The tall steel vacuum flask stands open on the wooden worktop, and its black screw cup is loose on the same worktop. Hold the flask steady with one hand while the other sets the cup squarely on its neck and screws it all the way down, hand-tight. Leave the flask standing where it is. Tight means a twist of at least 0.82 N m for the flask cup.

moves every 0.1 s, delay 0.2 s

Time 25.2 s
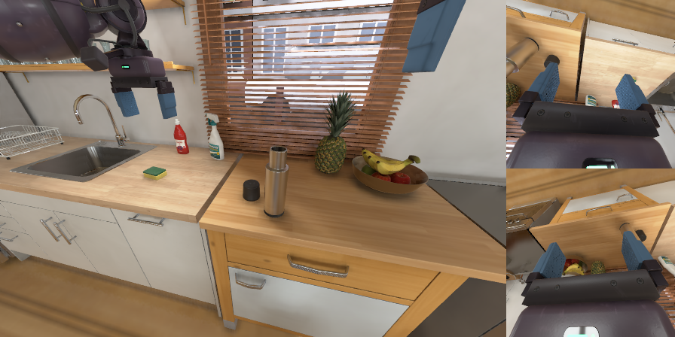C528 R554499298500600500402500521094e622470246 L441520353500600501402500522094e377490295

hold
R499506505503498501500 L505503504500493500500
R498515512508496502500 L512509509500483500500
R498525520514493504500 L521515516500472500500
R496533525519490505500 L528519521500463500500
R495536528521489506500e513516499 L531522523500458500500e528494523
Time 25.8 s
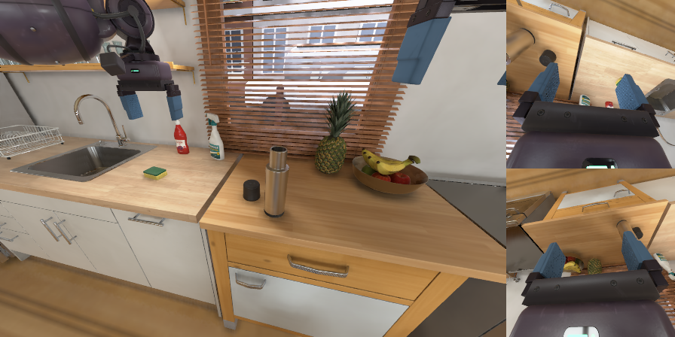C528 R554503301498600508402497517094e623472247 L444523356500600501400500506094e379490297

R494537529522489506500e512516499 L531523524500456501500
R494536529522489506500 L531521523500456500500
R494537529522488506500 L532522524500456500500
R495537529522488506500 L532522524501456500500
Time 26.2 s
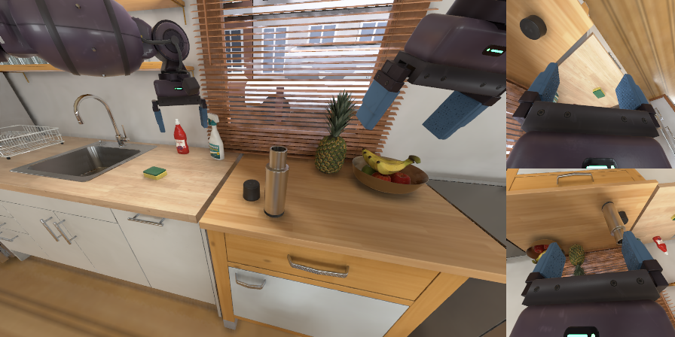C528 R551517313487593536401486499094e628478247 L457532365499600500414500448094e390488306

R494536528522489506500 L532523524501456500500e536499521
R494535528522489506500 L531523523501456500500
R494535528522489506500 L531523523500457500500
R494535527522489506500 L529525522500458500500
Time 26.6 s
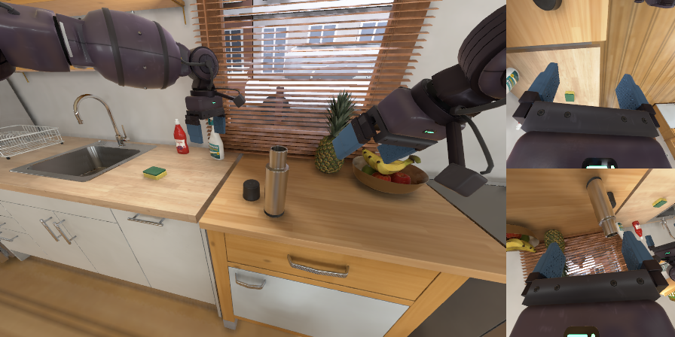C528 R549532325472576559404482478094e633487249 L470541375500600500462500408094e404488315

R493534525521489506500 L527526521500459500500
R492532523520489506500 L524526519501460500500e533508514
R491530522519490506500 L522527517501462500500e532508512
R491528522518491505500 L521526515501464500500
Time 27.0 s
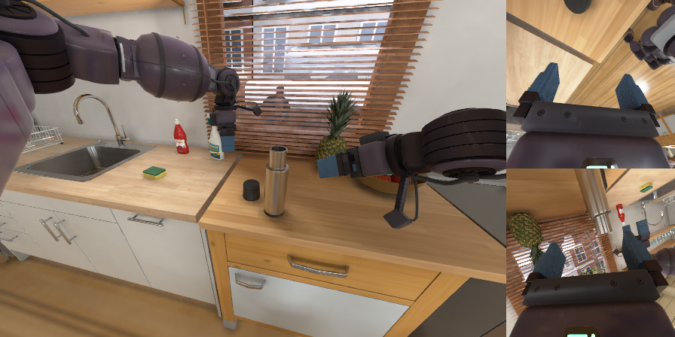C528 R546546336457553573411484458094e637500255 L482551383500600499521499402094e418491323

R492524518515492504500 L516524511500470500500
R492518515512494503500e504553508 L511519509500477500500
R492514511510495503500e503560504 L508516507500481500500
R493514510510495503500e500566501 L509516506501481500500
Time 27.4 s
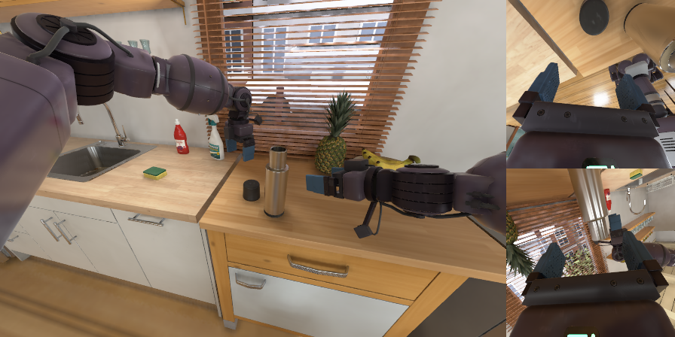C528 R543557344444533576418490444094e639521262 L490562389500600499564500423094e430496327

R492518514511494504500e495573500 L510521508501477500500
R488522518513493504500e486579501 L512527509500471500500
R486525520513494504500e480576503 L512532509500468501500
R486523519e478557505 L512532509500472501500
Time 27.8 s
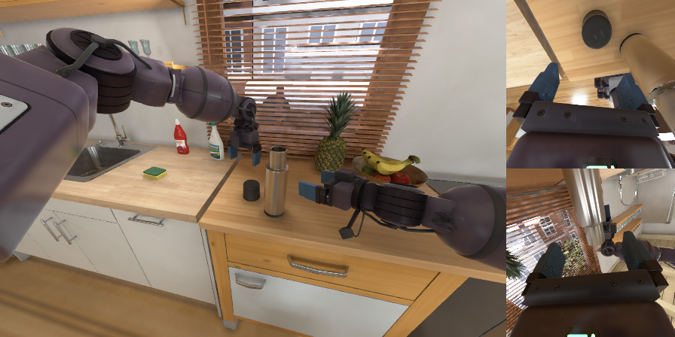C528 R539564349437519575423496436094e639547263 L494570392500600500585500447094e436499330

R488519515503499501500e481536507 L509527507500480500500
R492509508e489516504 L505515504501490499500
R497505502e496506501
R500500500e499501500 L500500500
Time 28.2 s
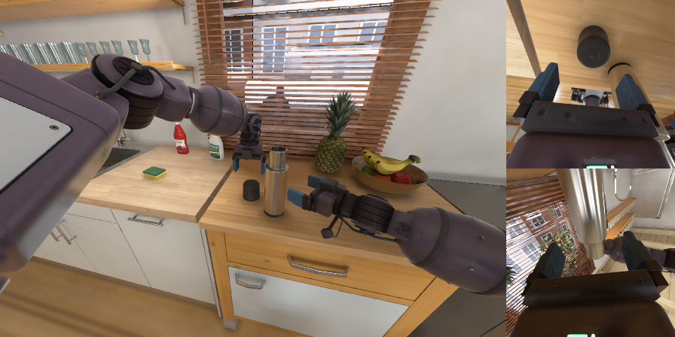C528 R534572356433510574426500433094e631570265 L498582395500600500598500480094e444507332

Re500501500
hold
hold
hold
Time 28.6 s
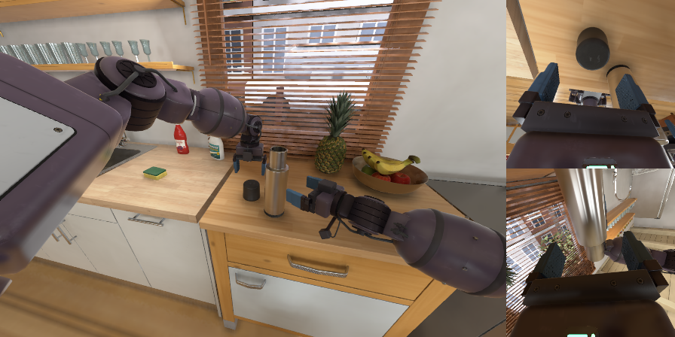C528 R534573357433510574426500433094e630572265 L498583396500600500598500480094e445508332

hold
R501499500 L500500500
hold
R500499500
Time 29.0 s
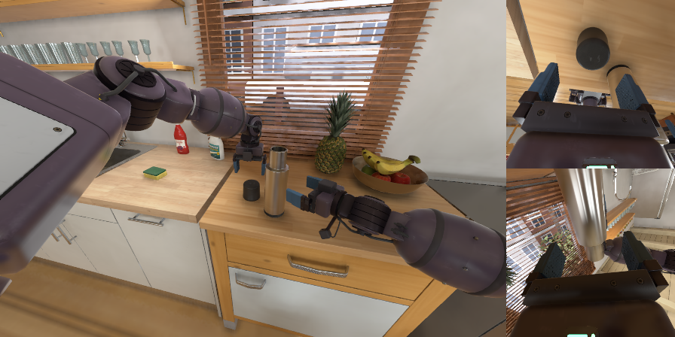C528 R534573357433510574426500433094e630572266 L498583396500600500598500480094e445507332

L500499500
hold
R496502506 L501507501
R488505516e485511513 L502519503
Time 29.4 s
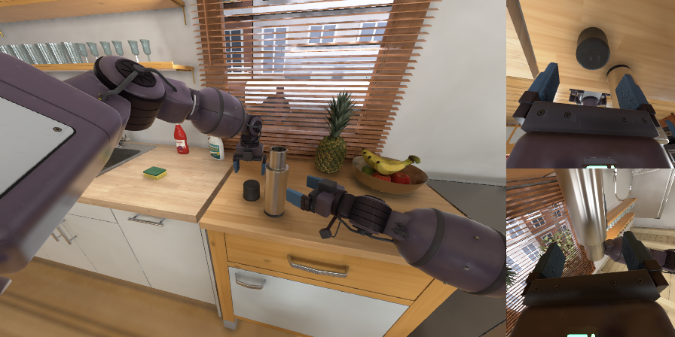C528 R534572357433510574426500433094e630571266 L498582396500600500598500480094e445507332

R479507527e474519521 L503532504
R472508534e466520526 L503540504
R472505532 L501538502
R475503526 L500532500500500500500
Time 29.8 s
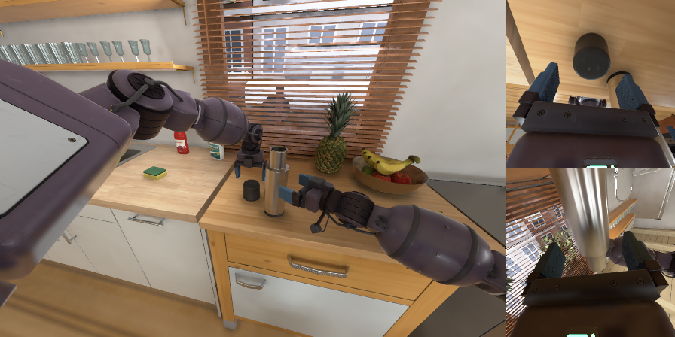C528 R528574364433510574426500433094e625575270 L499591396500600500598500480094e447512333

R482502520 L500524500
R487502514500500500460 L501518500500500500460
R493501508500500500460 L501510500500500500460
R497500503500500500460 L500503499500500500460
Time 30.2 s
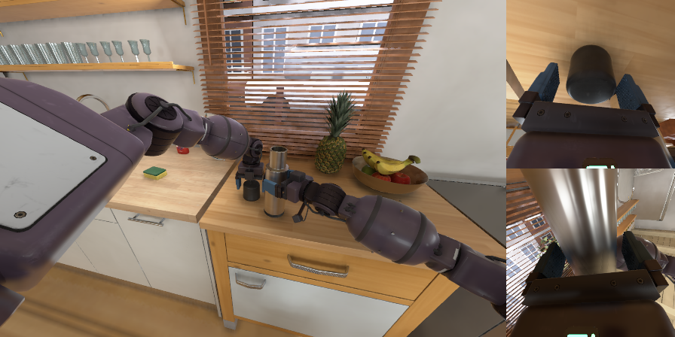C528 R518576375433510574426500433094e613578280 L500604397500600500598500480094e449521335

hold
hold
R500501500500500500460 L500501501500500500460
R500500500500500500460 L500500501500500500460
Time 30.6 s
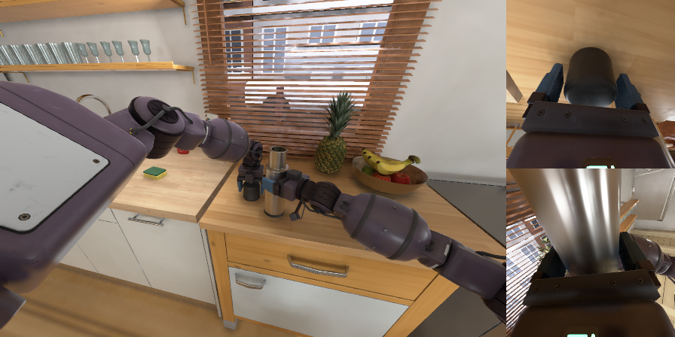C528 R517576376433510574426500433077e611578282 L500606397500600500598500480074e450523335

R500500500500500500490 L500500500500500500490
R500500500500500500490 L500500500500500500490
R500500500500500500490 L500490500500500500490
L500475500
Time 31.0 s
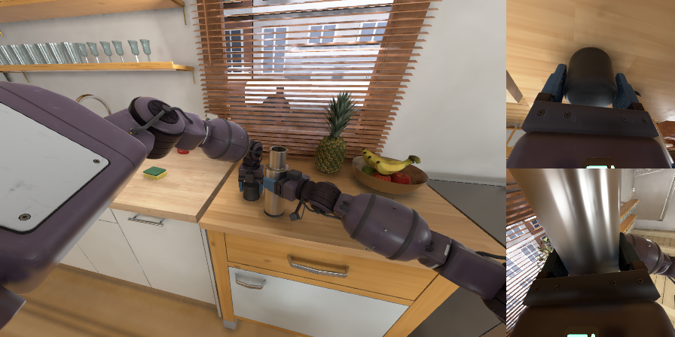C528 R517576376433510574426500433073e611578282 L500606397500600500598500480071e450523335

L500455500500495500500
L501442498500487500500
L501435498500476500500e499457490
L501434498500466501500
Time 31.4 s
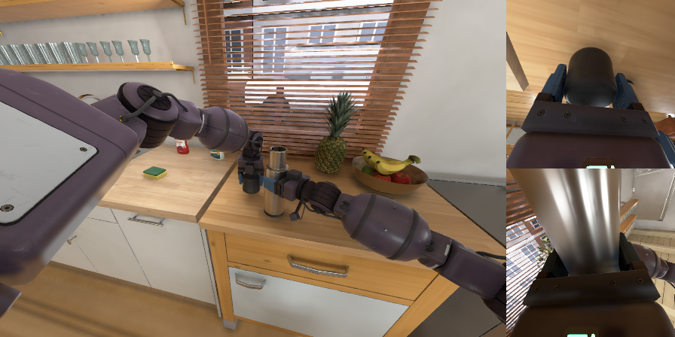C528 R517576376433510574426500433073e611578282 L500593397500600500599500485071e448517334

L502434498499461501500
L502434498499459500500
L502434498500459500500
L502434498500459501500
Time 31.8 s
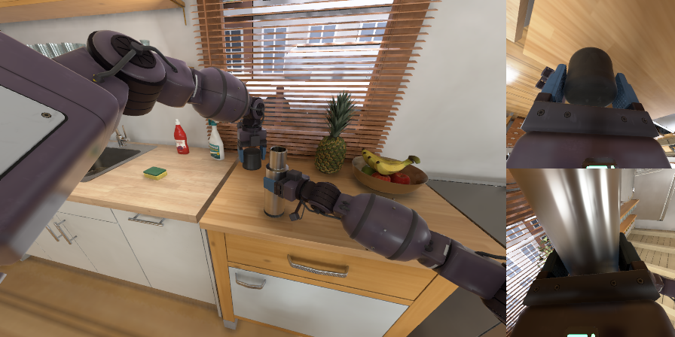C528 R517576376433510574426500433073e611578282 L500566396500600500594500533071e448500330

L509440490500459501500
L519450478500459500500e506473486
L529466466500460500500e507473482
L536485459499462500500e512473481
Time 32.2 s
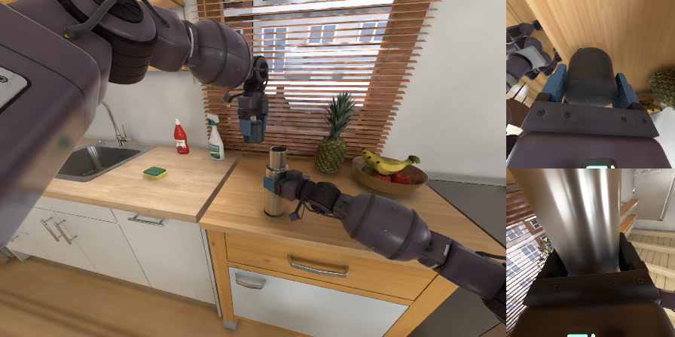C528 R517576376433510574426500433073e611578282 L503540393500600501559500581071e451487324

L536499460499471500500e514478483
R501501499 L528508467499485501500
L517511481500495500500
R500501500 L508513491
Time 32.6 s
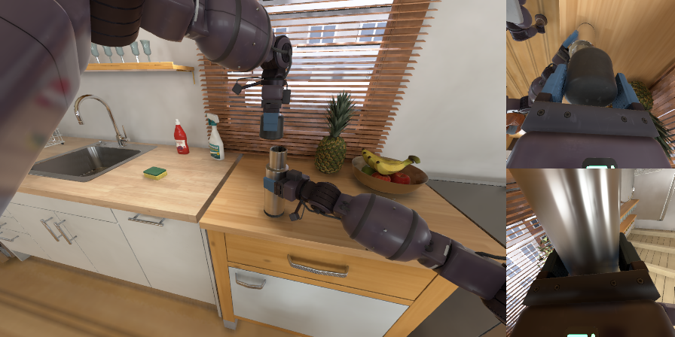C528 R517576376433510574426500433073e611578283 L516534377500600500516500599071e455476317

L502511497
L500506500
hold
hold
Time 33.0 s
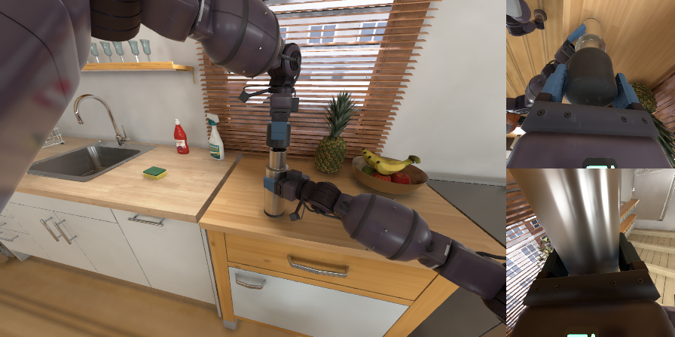C528 R517576376433510574426500433073e611578282 L520539373500600500514500599071e456475315

hold
hold
hold
L500501501
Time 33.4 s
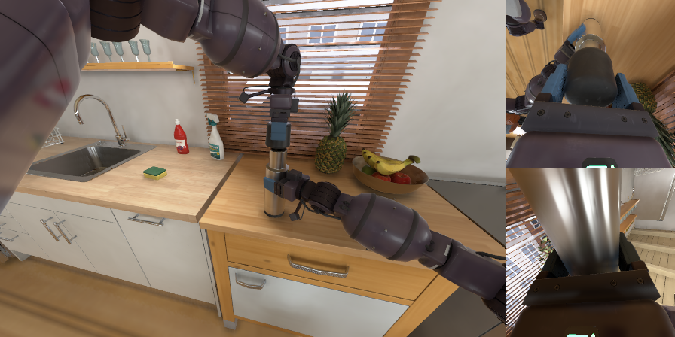C528 R517576376433510574426500433073e611578282 L520539373500600500514500599071e456475315

hold
hold
hold
hold
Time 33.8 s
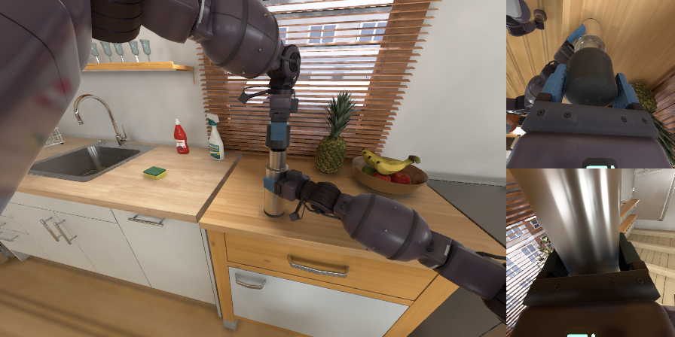C528 R517576376433510574426500433073e611578282 L520539373500600500514500599071e456475316

L502501500
L504503499
L504505499
L502505500
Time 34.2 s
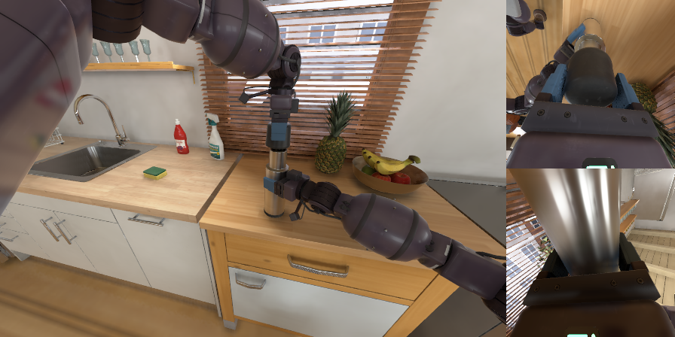C528 R517576376433510574426500433073e611578282 L520539373500600500514500599071e457475316

L501505500
L500505500
L500506500
L500506500
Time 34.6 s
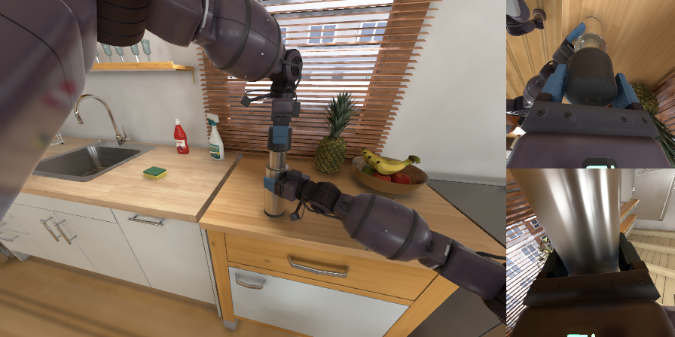C528 R517576376433510574426500433073e611578282 L521541373500600500514500599071e457476316

L500506500
L500505500
L500505500
L500505501
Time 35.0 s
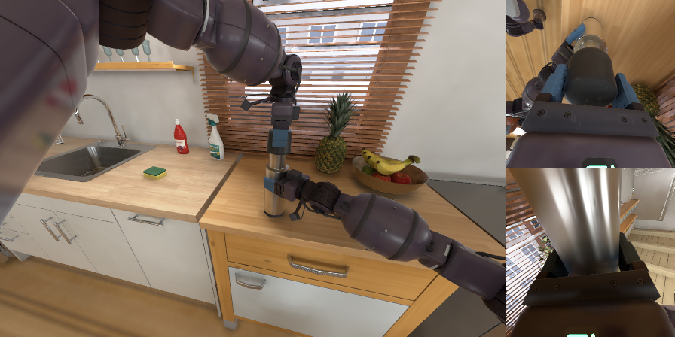C528 R517576376433510574426500433073e611578282 L521544373500600500514500599071e457477317

L500506501
L500506500
L500506500
L500505500
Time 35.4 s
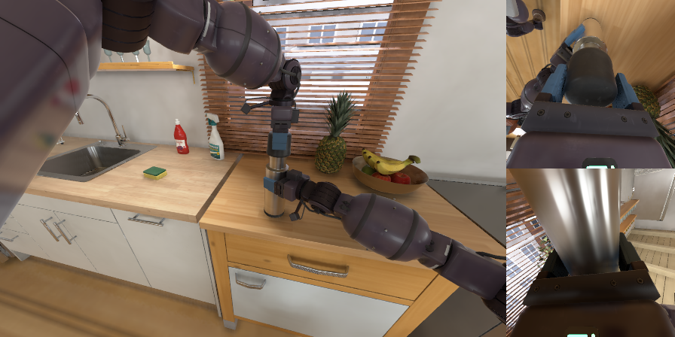C528 R517576376433510574426500433073e611578282 L521546373500600500514500599071e457478317

L500506500
L500506500
L500506500
L500505500
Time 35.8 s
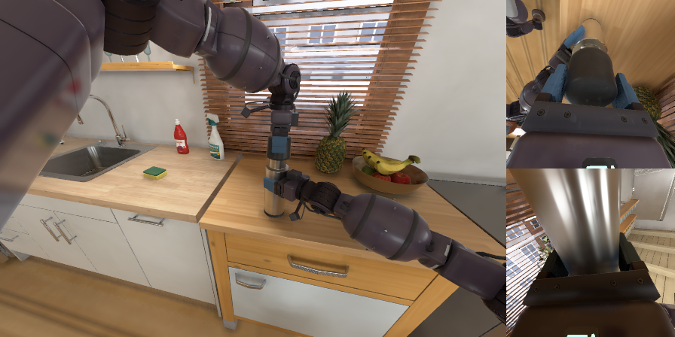C528 R517576376433510574426500433073e611578282 L521549373500600500514500599071e457478318

L501505500
L501505500
L500505500
L499506500
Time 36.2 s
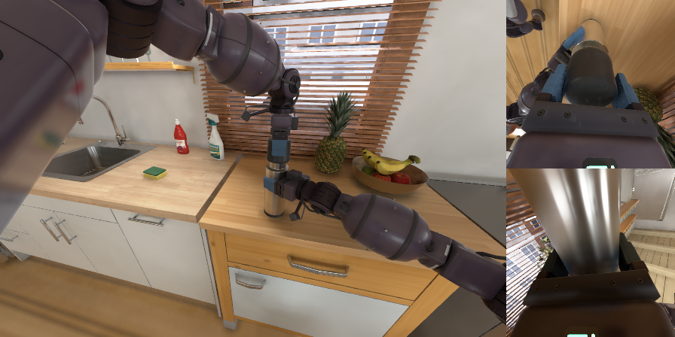C528 R517576376433510574426500433073e611578282 L521551373500600500514500599071e458479318

L500506501
L500506501
L500505500
L500505500
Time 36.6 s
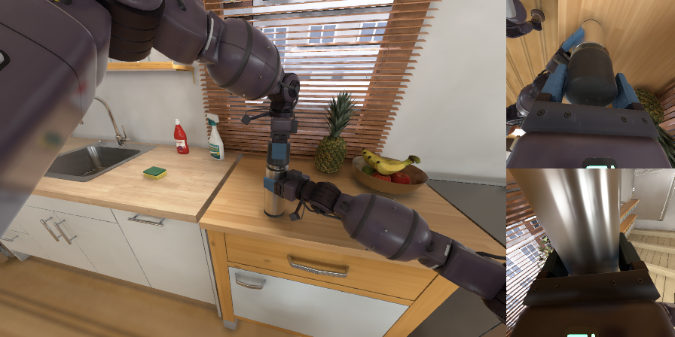C528 R517576376433510574426500433073e611578282 L521553373500600500514500599071e458480319

L500506500
L500506501
R500500500 L500500500
L500500501
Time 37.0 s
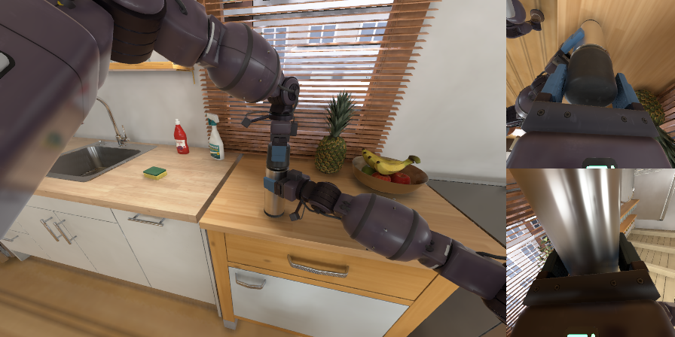C528 R517576376433510574426500433073e611578282 L521555373501600500514500599071e458481319

hold
hold
hold
hold
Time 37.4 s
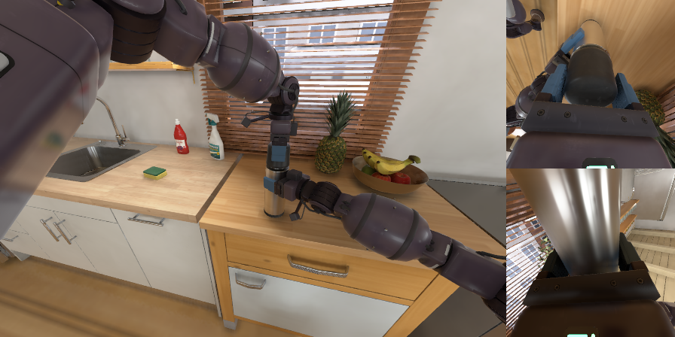C528 R517576376433510574426500433073e611577282 L521555373501600500514500599071e458481319

L500500500500502500500
L500502500500514500500
L500504500500529500500
L500505500500538500500
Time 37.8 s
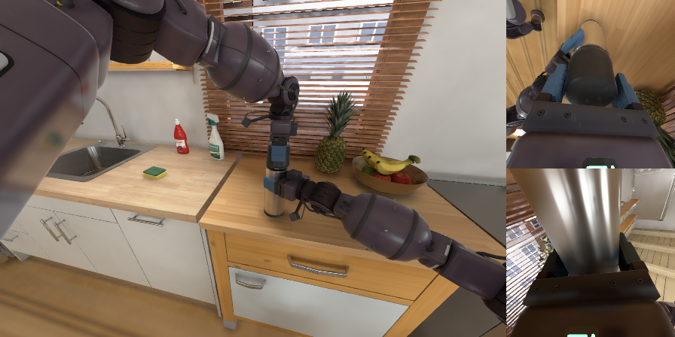C528 R517576376433510574426500433073e611578282 L521555373501600500517500599071e458481319

L500506500500540500500
L499506500500540500500
L499506501500540500500
L499505501500540500500
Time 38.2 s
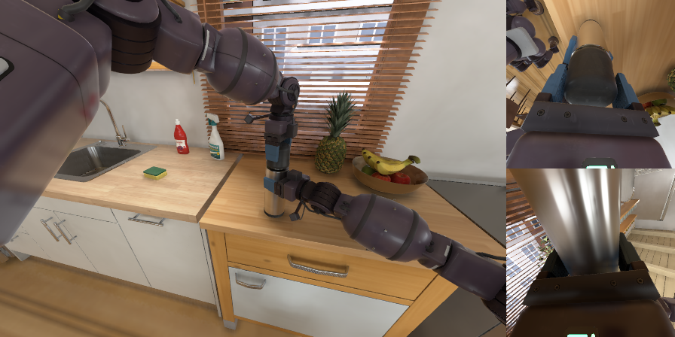C528 R517576376433510574426500433073e611578282 L521555373501600500564499577071e455484322

L499505501500540501500
L499504500500541500500
L499504500500541500500
L499504501500540500500
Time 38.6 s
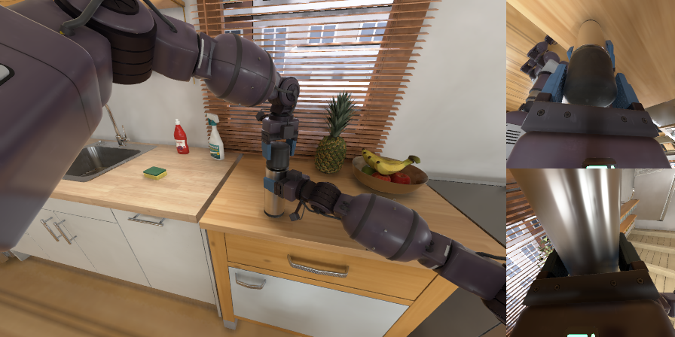C528 R517576376433510574426500433073e611578282 L521555373501600500595499530071e452487324

L499504501500540500500
L498504501500540500500
L498505501500540500500
L498505501500540500500
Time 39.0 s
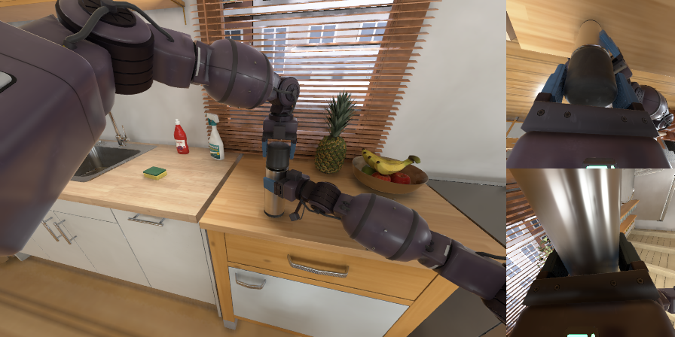C528 R517576376433510574426500433073e611578282 L521555373500600500596499473071e449491326

L498505501500540500500
L498505501500540500500
L498505501500540500500
L498505501500541500500
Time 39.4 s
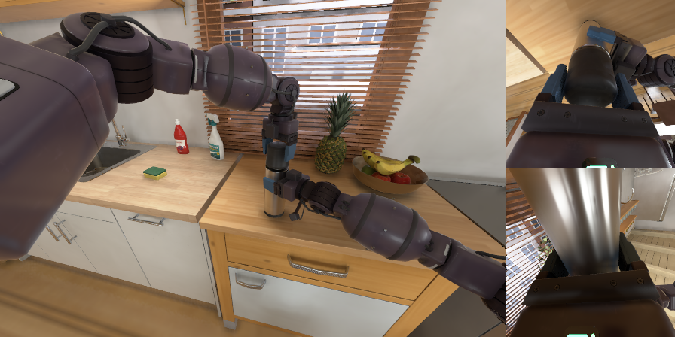C528 R517576376433510574426500433073e611578283 L521555373501600500567499426071e447495328

L498504501500541500500
L498504501500540500500
L498505501500540500500
L498505501500540500500
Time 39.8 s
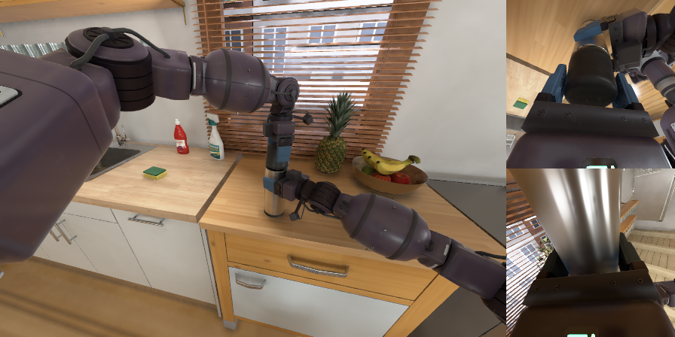C528 R517576376433510574426500433073e611578283 L521555373501600500515500401071e446498329

L498505502500540500500
L499505502500540500500
L499505502500540500500
L499505501500540500500
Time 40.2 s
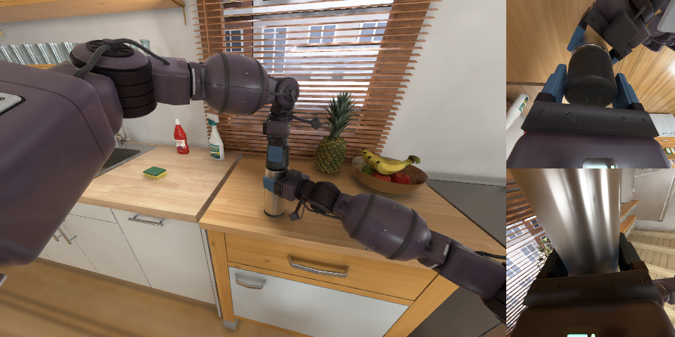C528 R517576376433510574426500433073e611578283 L521555373501600500460500409071e444502331

L499505502500540500500
L499505502500540500500
L499505502500540500500
L499505501500540500500
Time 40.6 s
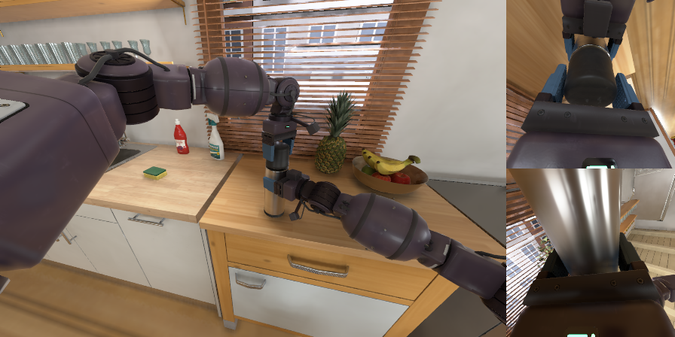C528 R517576377433510574426500433073e611578283 L521556373501600500417500445071e444505332

L499505501500540500500
L499505501500541500500
L499505502500541500500
L499505501500537501500
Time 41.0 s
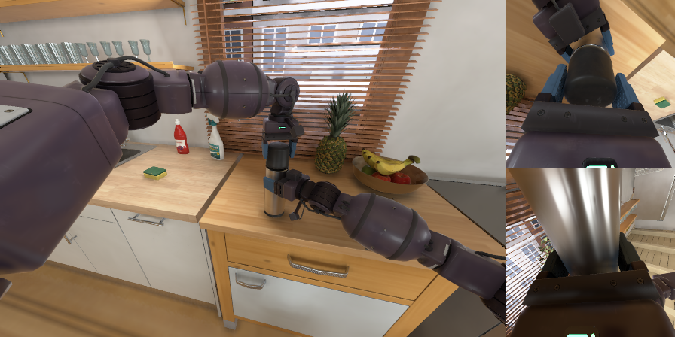C528 R517576377433510574426500433073e611578283 L521556373501600500400501499071e443508333

L499505501500522501500
L499504501500508501500
hold
hold
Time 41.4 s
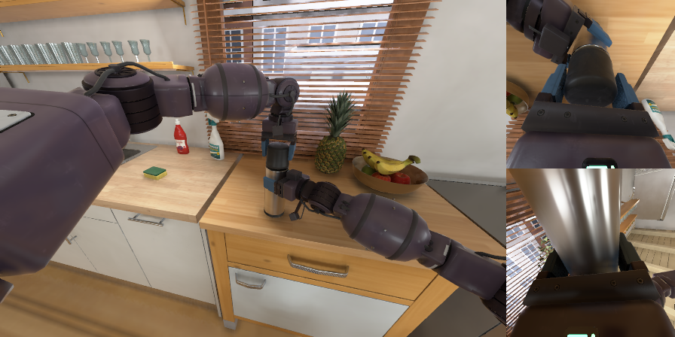C528 R517576377433510574426500433073e611578282 L521556373501600500408501539071e443510333

L499505501500500501513
hold
hold
hold
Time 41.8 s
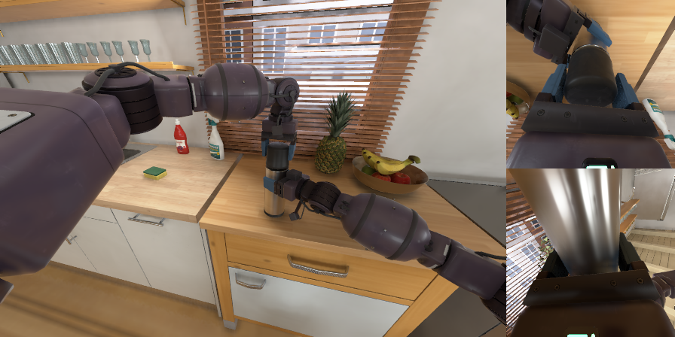C528 R517576377433510574426500433073e611578282 L521556373501600500408501539071e443510333

hold
hold
L500500500500497500500
L500500501500484500500
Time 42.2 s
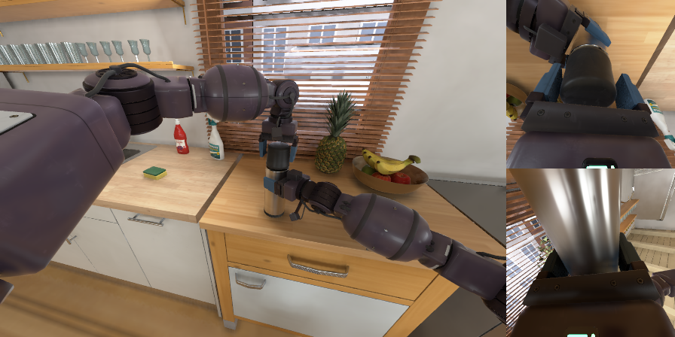C528 R517576376433510574426500433073e611578282 L521557373500600500408500539084e443510333

L500500500500470500500
L500500500500463500500
L500500500500461500500
L500500500501461500500
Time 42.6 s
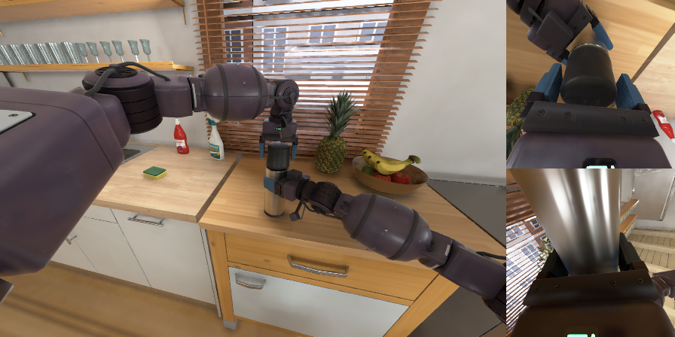C528 R517576376433510574426500433073e611578282 L521557373500600500401500512084e443510333

L499501500501462501500
L499501499500462501500
L500500500500462500460
L500500500500473500460
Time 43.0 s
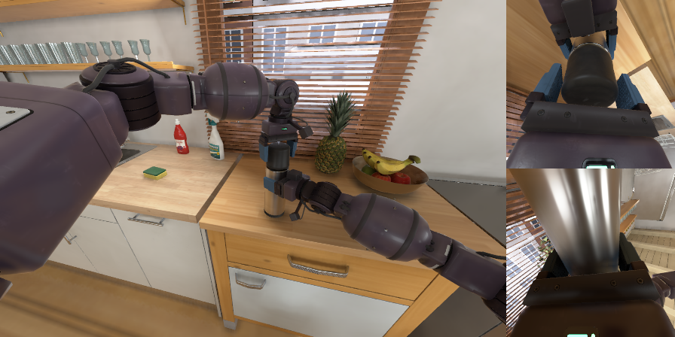C528 R517576376433510574426500433073e611578282 L520557374500600500409500458084e443508333

L500500500500488500460
L500500500500497500500
L500500500500500500460
L500501500500500500490
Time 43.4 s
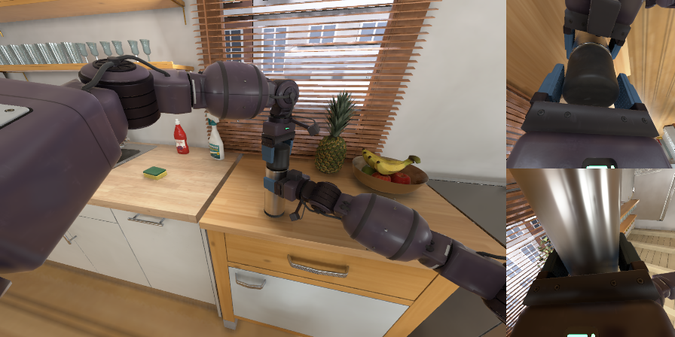C528 R517576376433510574426500433073e611578282 L520557373500600500427500431073e443507332

L500502500500500500490
L500504500500500500490
L500506500
hold
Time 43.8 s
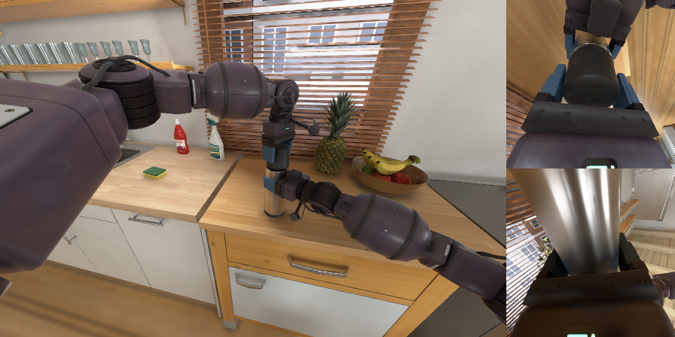C528 R517576376433510574426500433073e611578282 L520557374500600500427500431073e443507332

hold
L500505500499511500500
L500505501499527500500
L500505500499537500500
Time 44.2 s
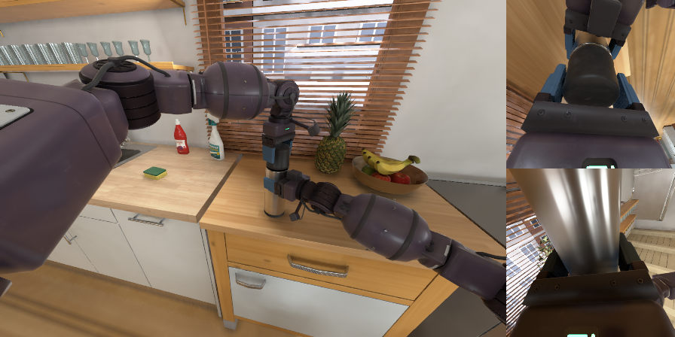C528 R517576376433510574426500433073e611578282 L520557374500600500427500432073e443507333

L500505500499539500500
L500505500499540500500
L499505500499537500500
L499505500499529500500
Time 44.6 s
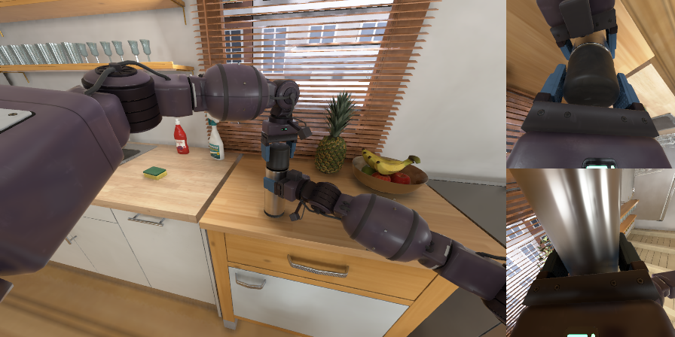C528 R517576376433510574426500433073e611578282 L521557374500600501403500476073e443509333

L499505500499521500500
L499505500499516501500
L499505500499514501500
L499506500499514501500
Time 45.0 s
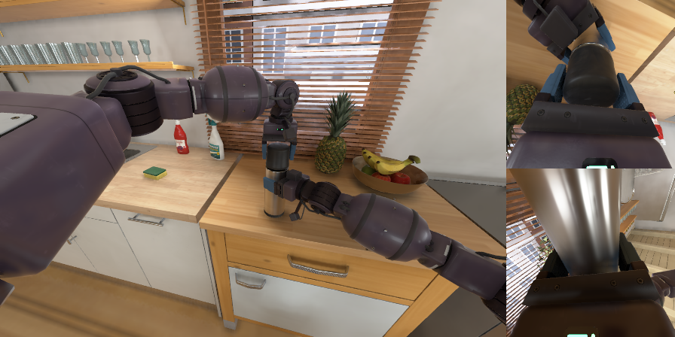C528 R517576376433510574426500433073e611578282 L521557374501600501401501513073e443511333

L498506500499515501500
L498506500499515501500
L499506500499514501500
L499506500499511501500
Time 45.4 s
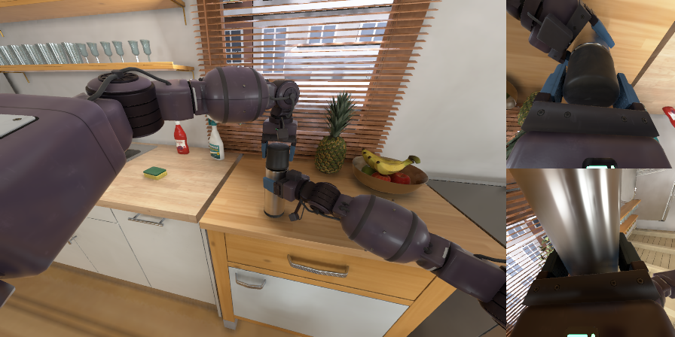C528 R517576376434510575425500434073e610579282 L521557374501600501404500530073e443512334

L499506500499508500500
L499506500499507500500
L499505500499508500500
L499505500499508500500
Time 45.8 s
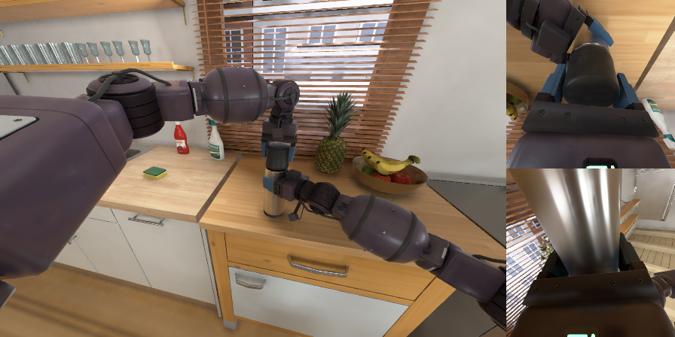C528 R517576376434510575425500434072e610580282 L521557374500600501408500539073e443512334

L499506500499508500500
L499506500499508501500
L499505500499508501500
L499505500499508501500
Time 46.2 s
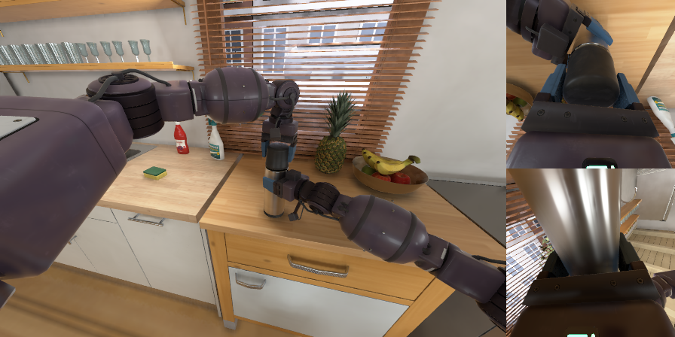C528 R517576376435510575424500435072e610580282 L521557374501600501411500545073e443513334

R500501501500500500500 L500501501500499500500
hold
hold
hold
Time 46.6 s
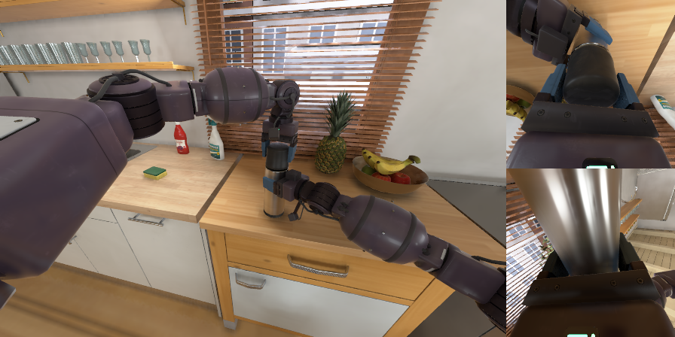C528 R517576376434510575425500434072e609580282 L521557374500600501412500547073e443513334

hold
R500501500500501500522 L500501500500499500521
hold
hold
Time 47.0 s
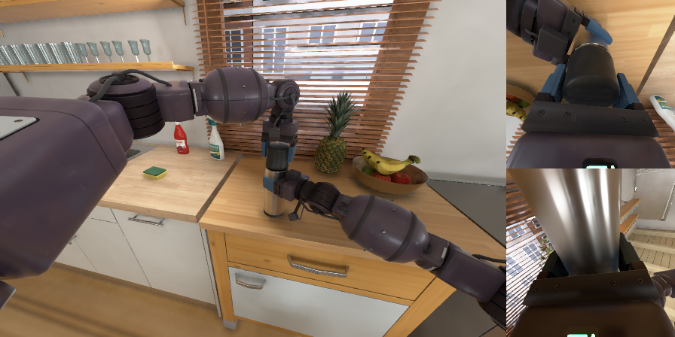C528 R517576376434510575425500434072e610579282 L521557374500600501412500547073e443513334

hold
hold
hold
R503499497 L500494500
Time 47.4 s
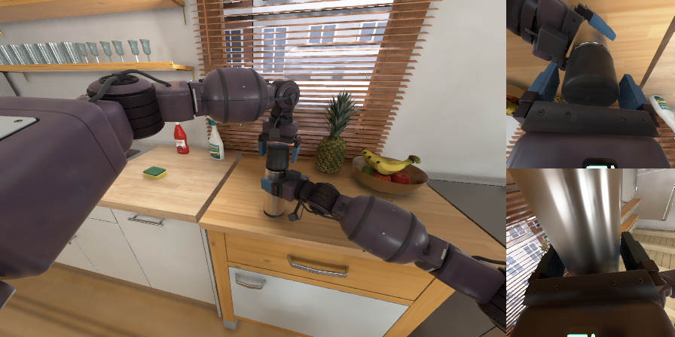C528 R517576376435510575425500434094e610580282 L521557374500600501411500546094e443513334

R510498489 L500483500
R519497479 L500470499
R527496470 L499458496
R530496465 L495454490
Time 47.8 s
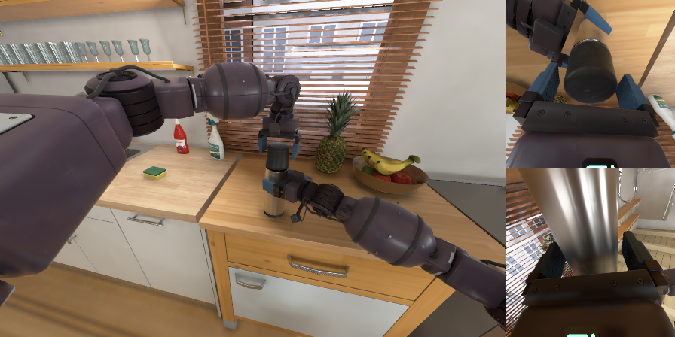C528 R518575374435510575424500435094e612580280 L521554374501600501411500546094e443511333

R531496464 L488457479
R529496466 L483465472
R524496471 L483474472
R517497479 L488483479
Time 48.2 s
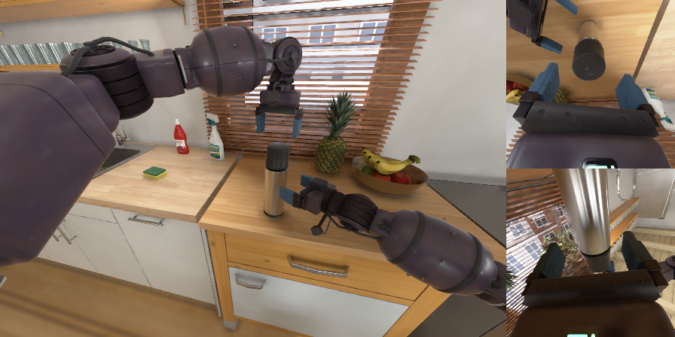C528 R532574359435510575424500435094e624580268 L518535368501600501411500546094e441503331

R509499490 L494492490
hold
hold
hold
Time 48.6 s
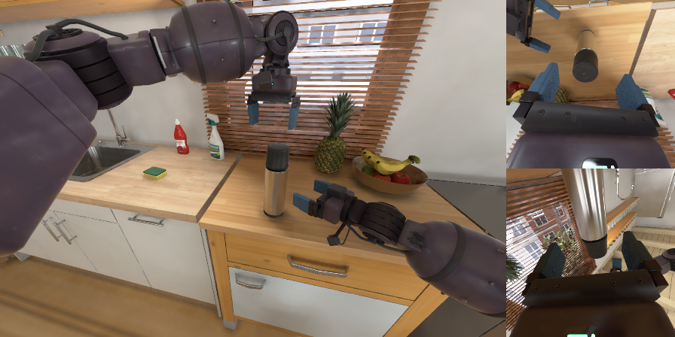C528 R538573352435510575424500435094e632578259 L514528361501600501411500546094e433498329

hold
hold
R500501501 L500501500
hold
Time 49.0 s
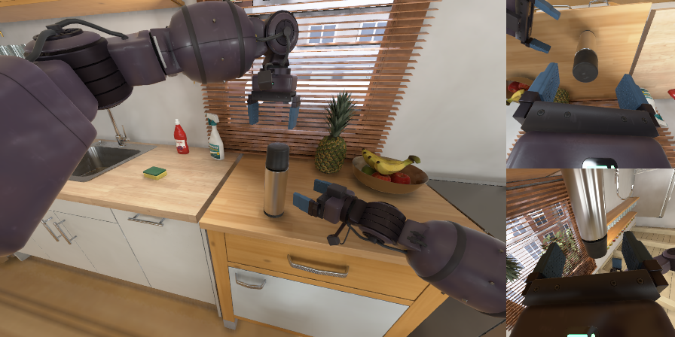C528 R538573352435510575424500435094e632578259 L514528361500600501411500546094e433498329

R500501500
hold
hold
hold
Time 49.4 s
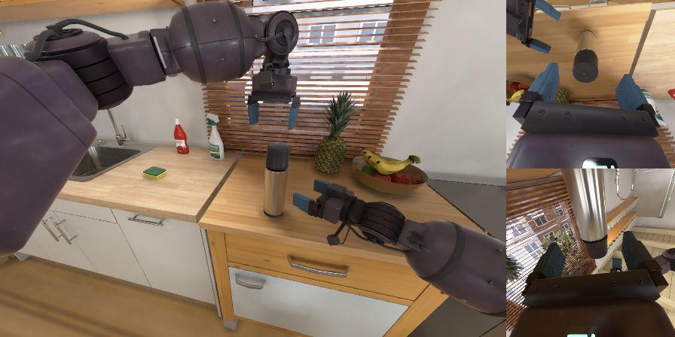C528 R538573352435510575424500435094e632578259 L514528361500600501411500546094e433498329

hold
hold
hold
hold
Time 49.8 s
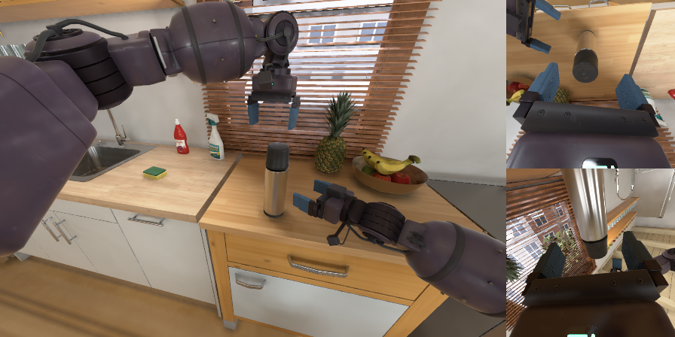C528 R538573352435510575424500435094e632578258 L514528361500600501411500546094e433498329

hold
hold
hold
hold
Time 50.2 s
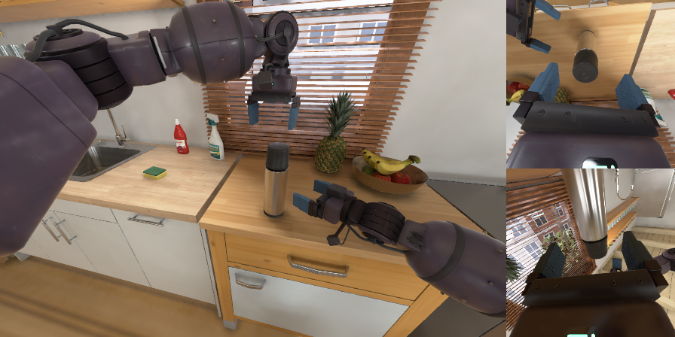C528 R538573352435510575424500435094e632578258 L514528361500600501411500546094e433498329

hold
hold
hold
hold
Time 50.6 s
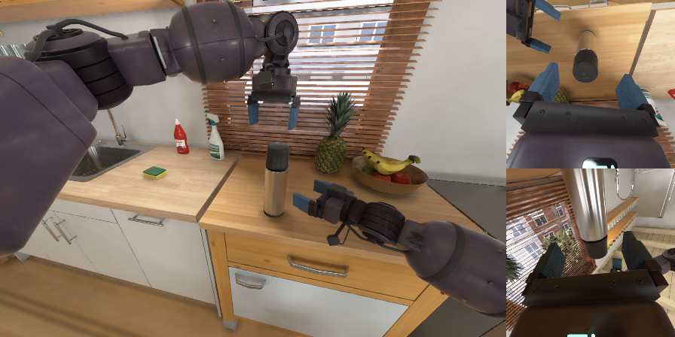C528 R538573352435510575424500435094e632578258 L514528361500600501411500546094e433498329

hold
hold
hold
hold
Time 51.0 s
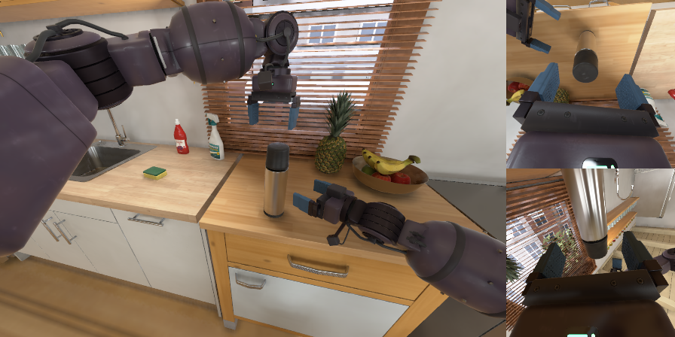C528 R538573352435510575424500435094e632578258 L514528361500600501411500546094e433498329

done
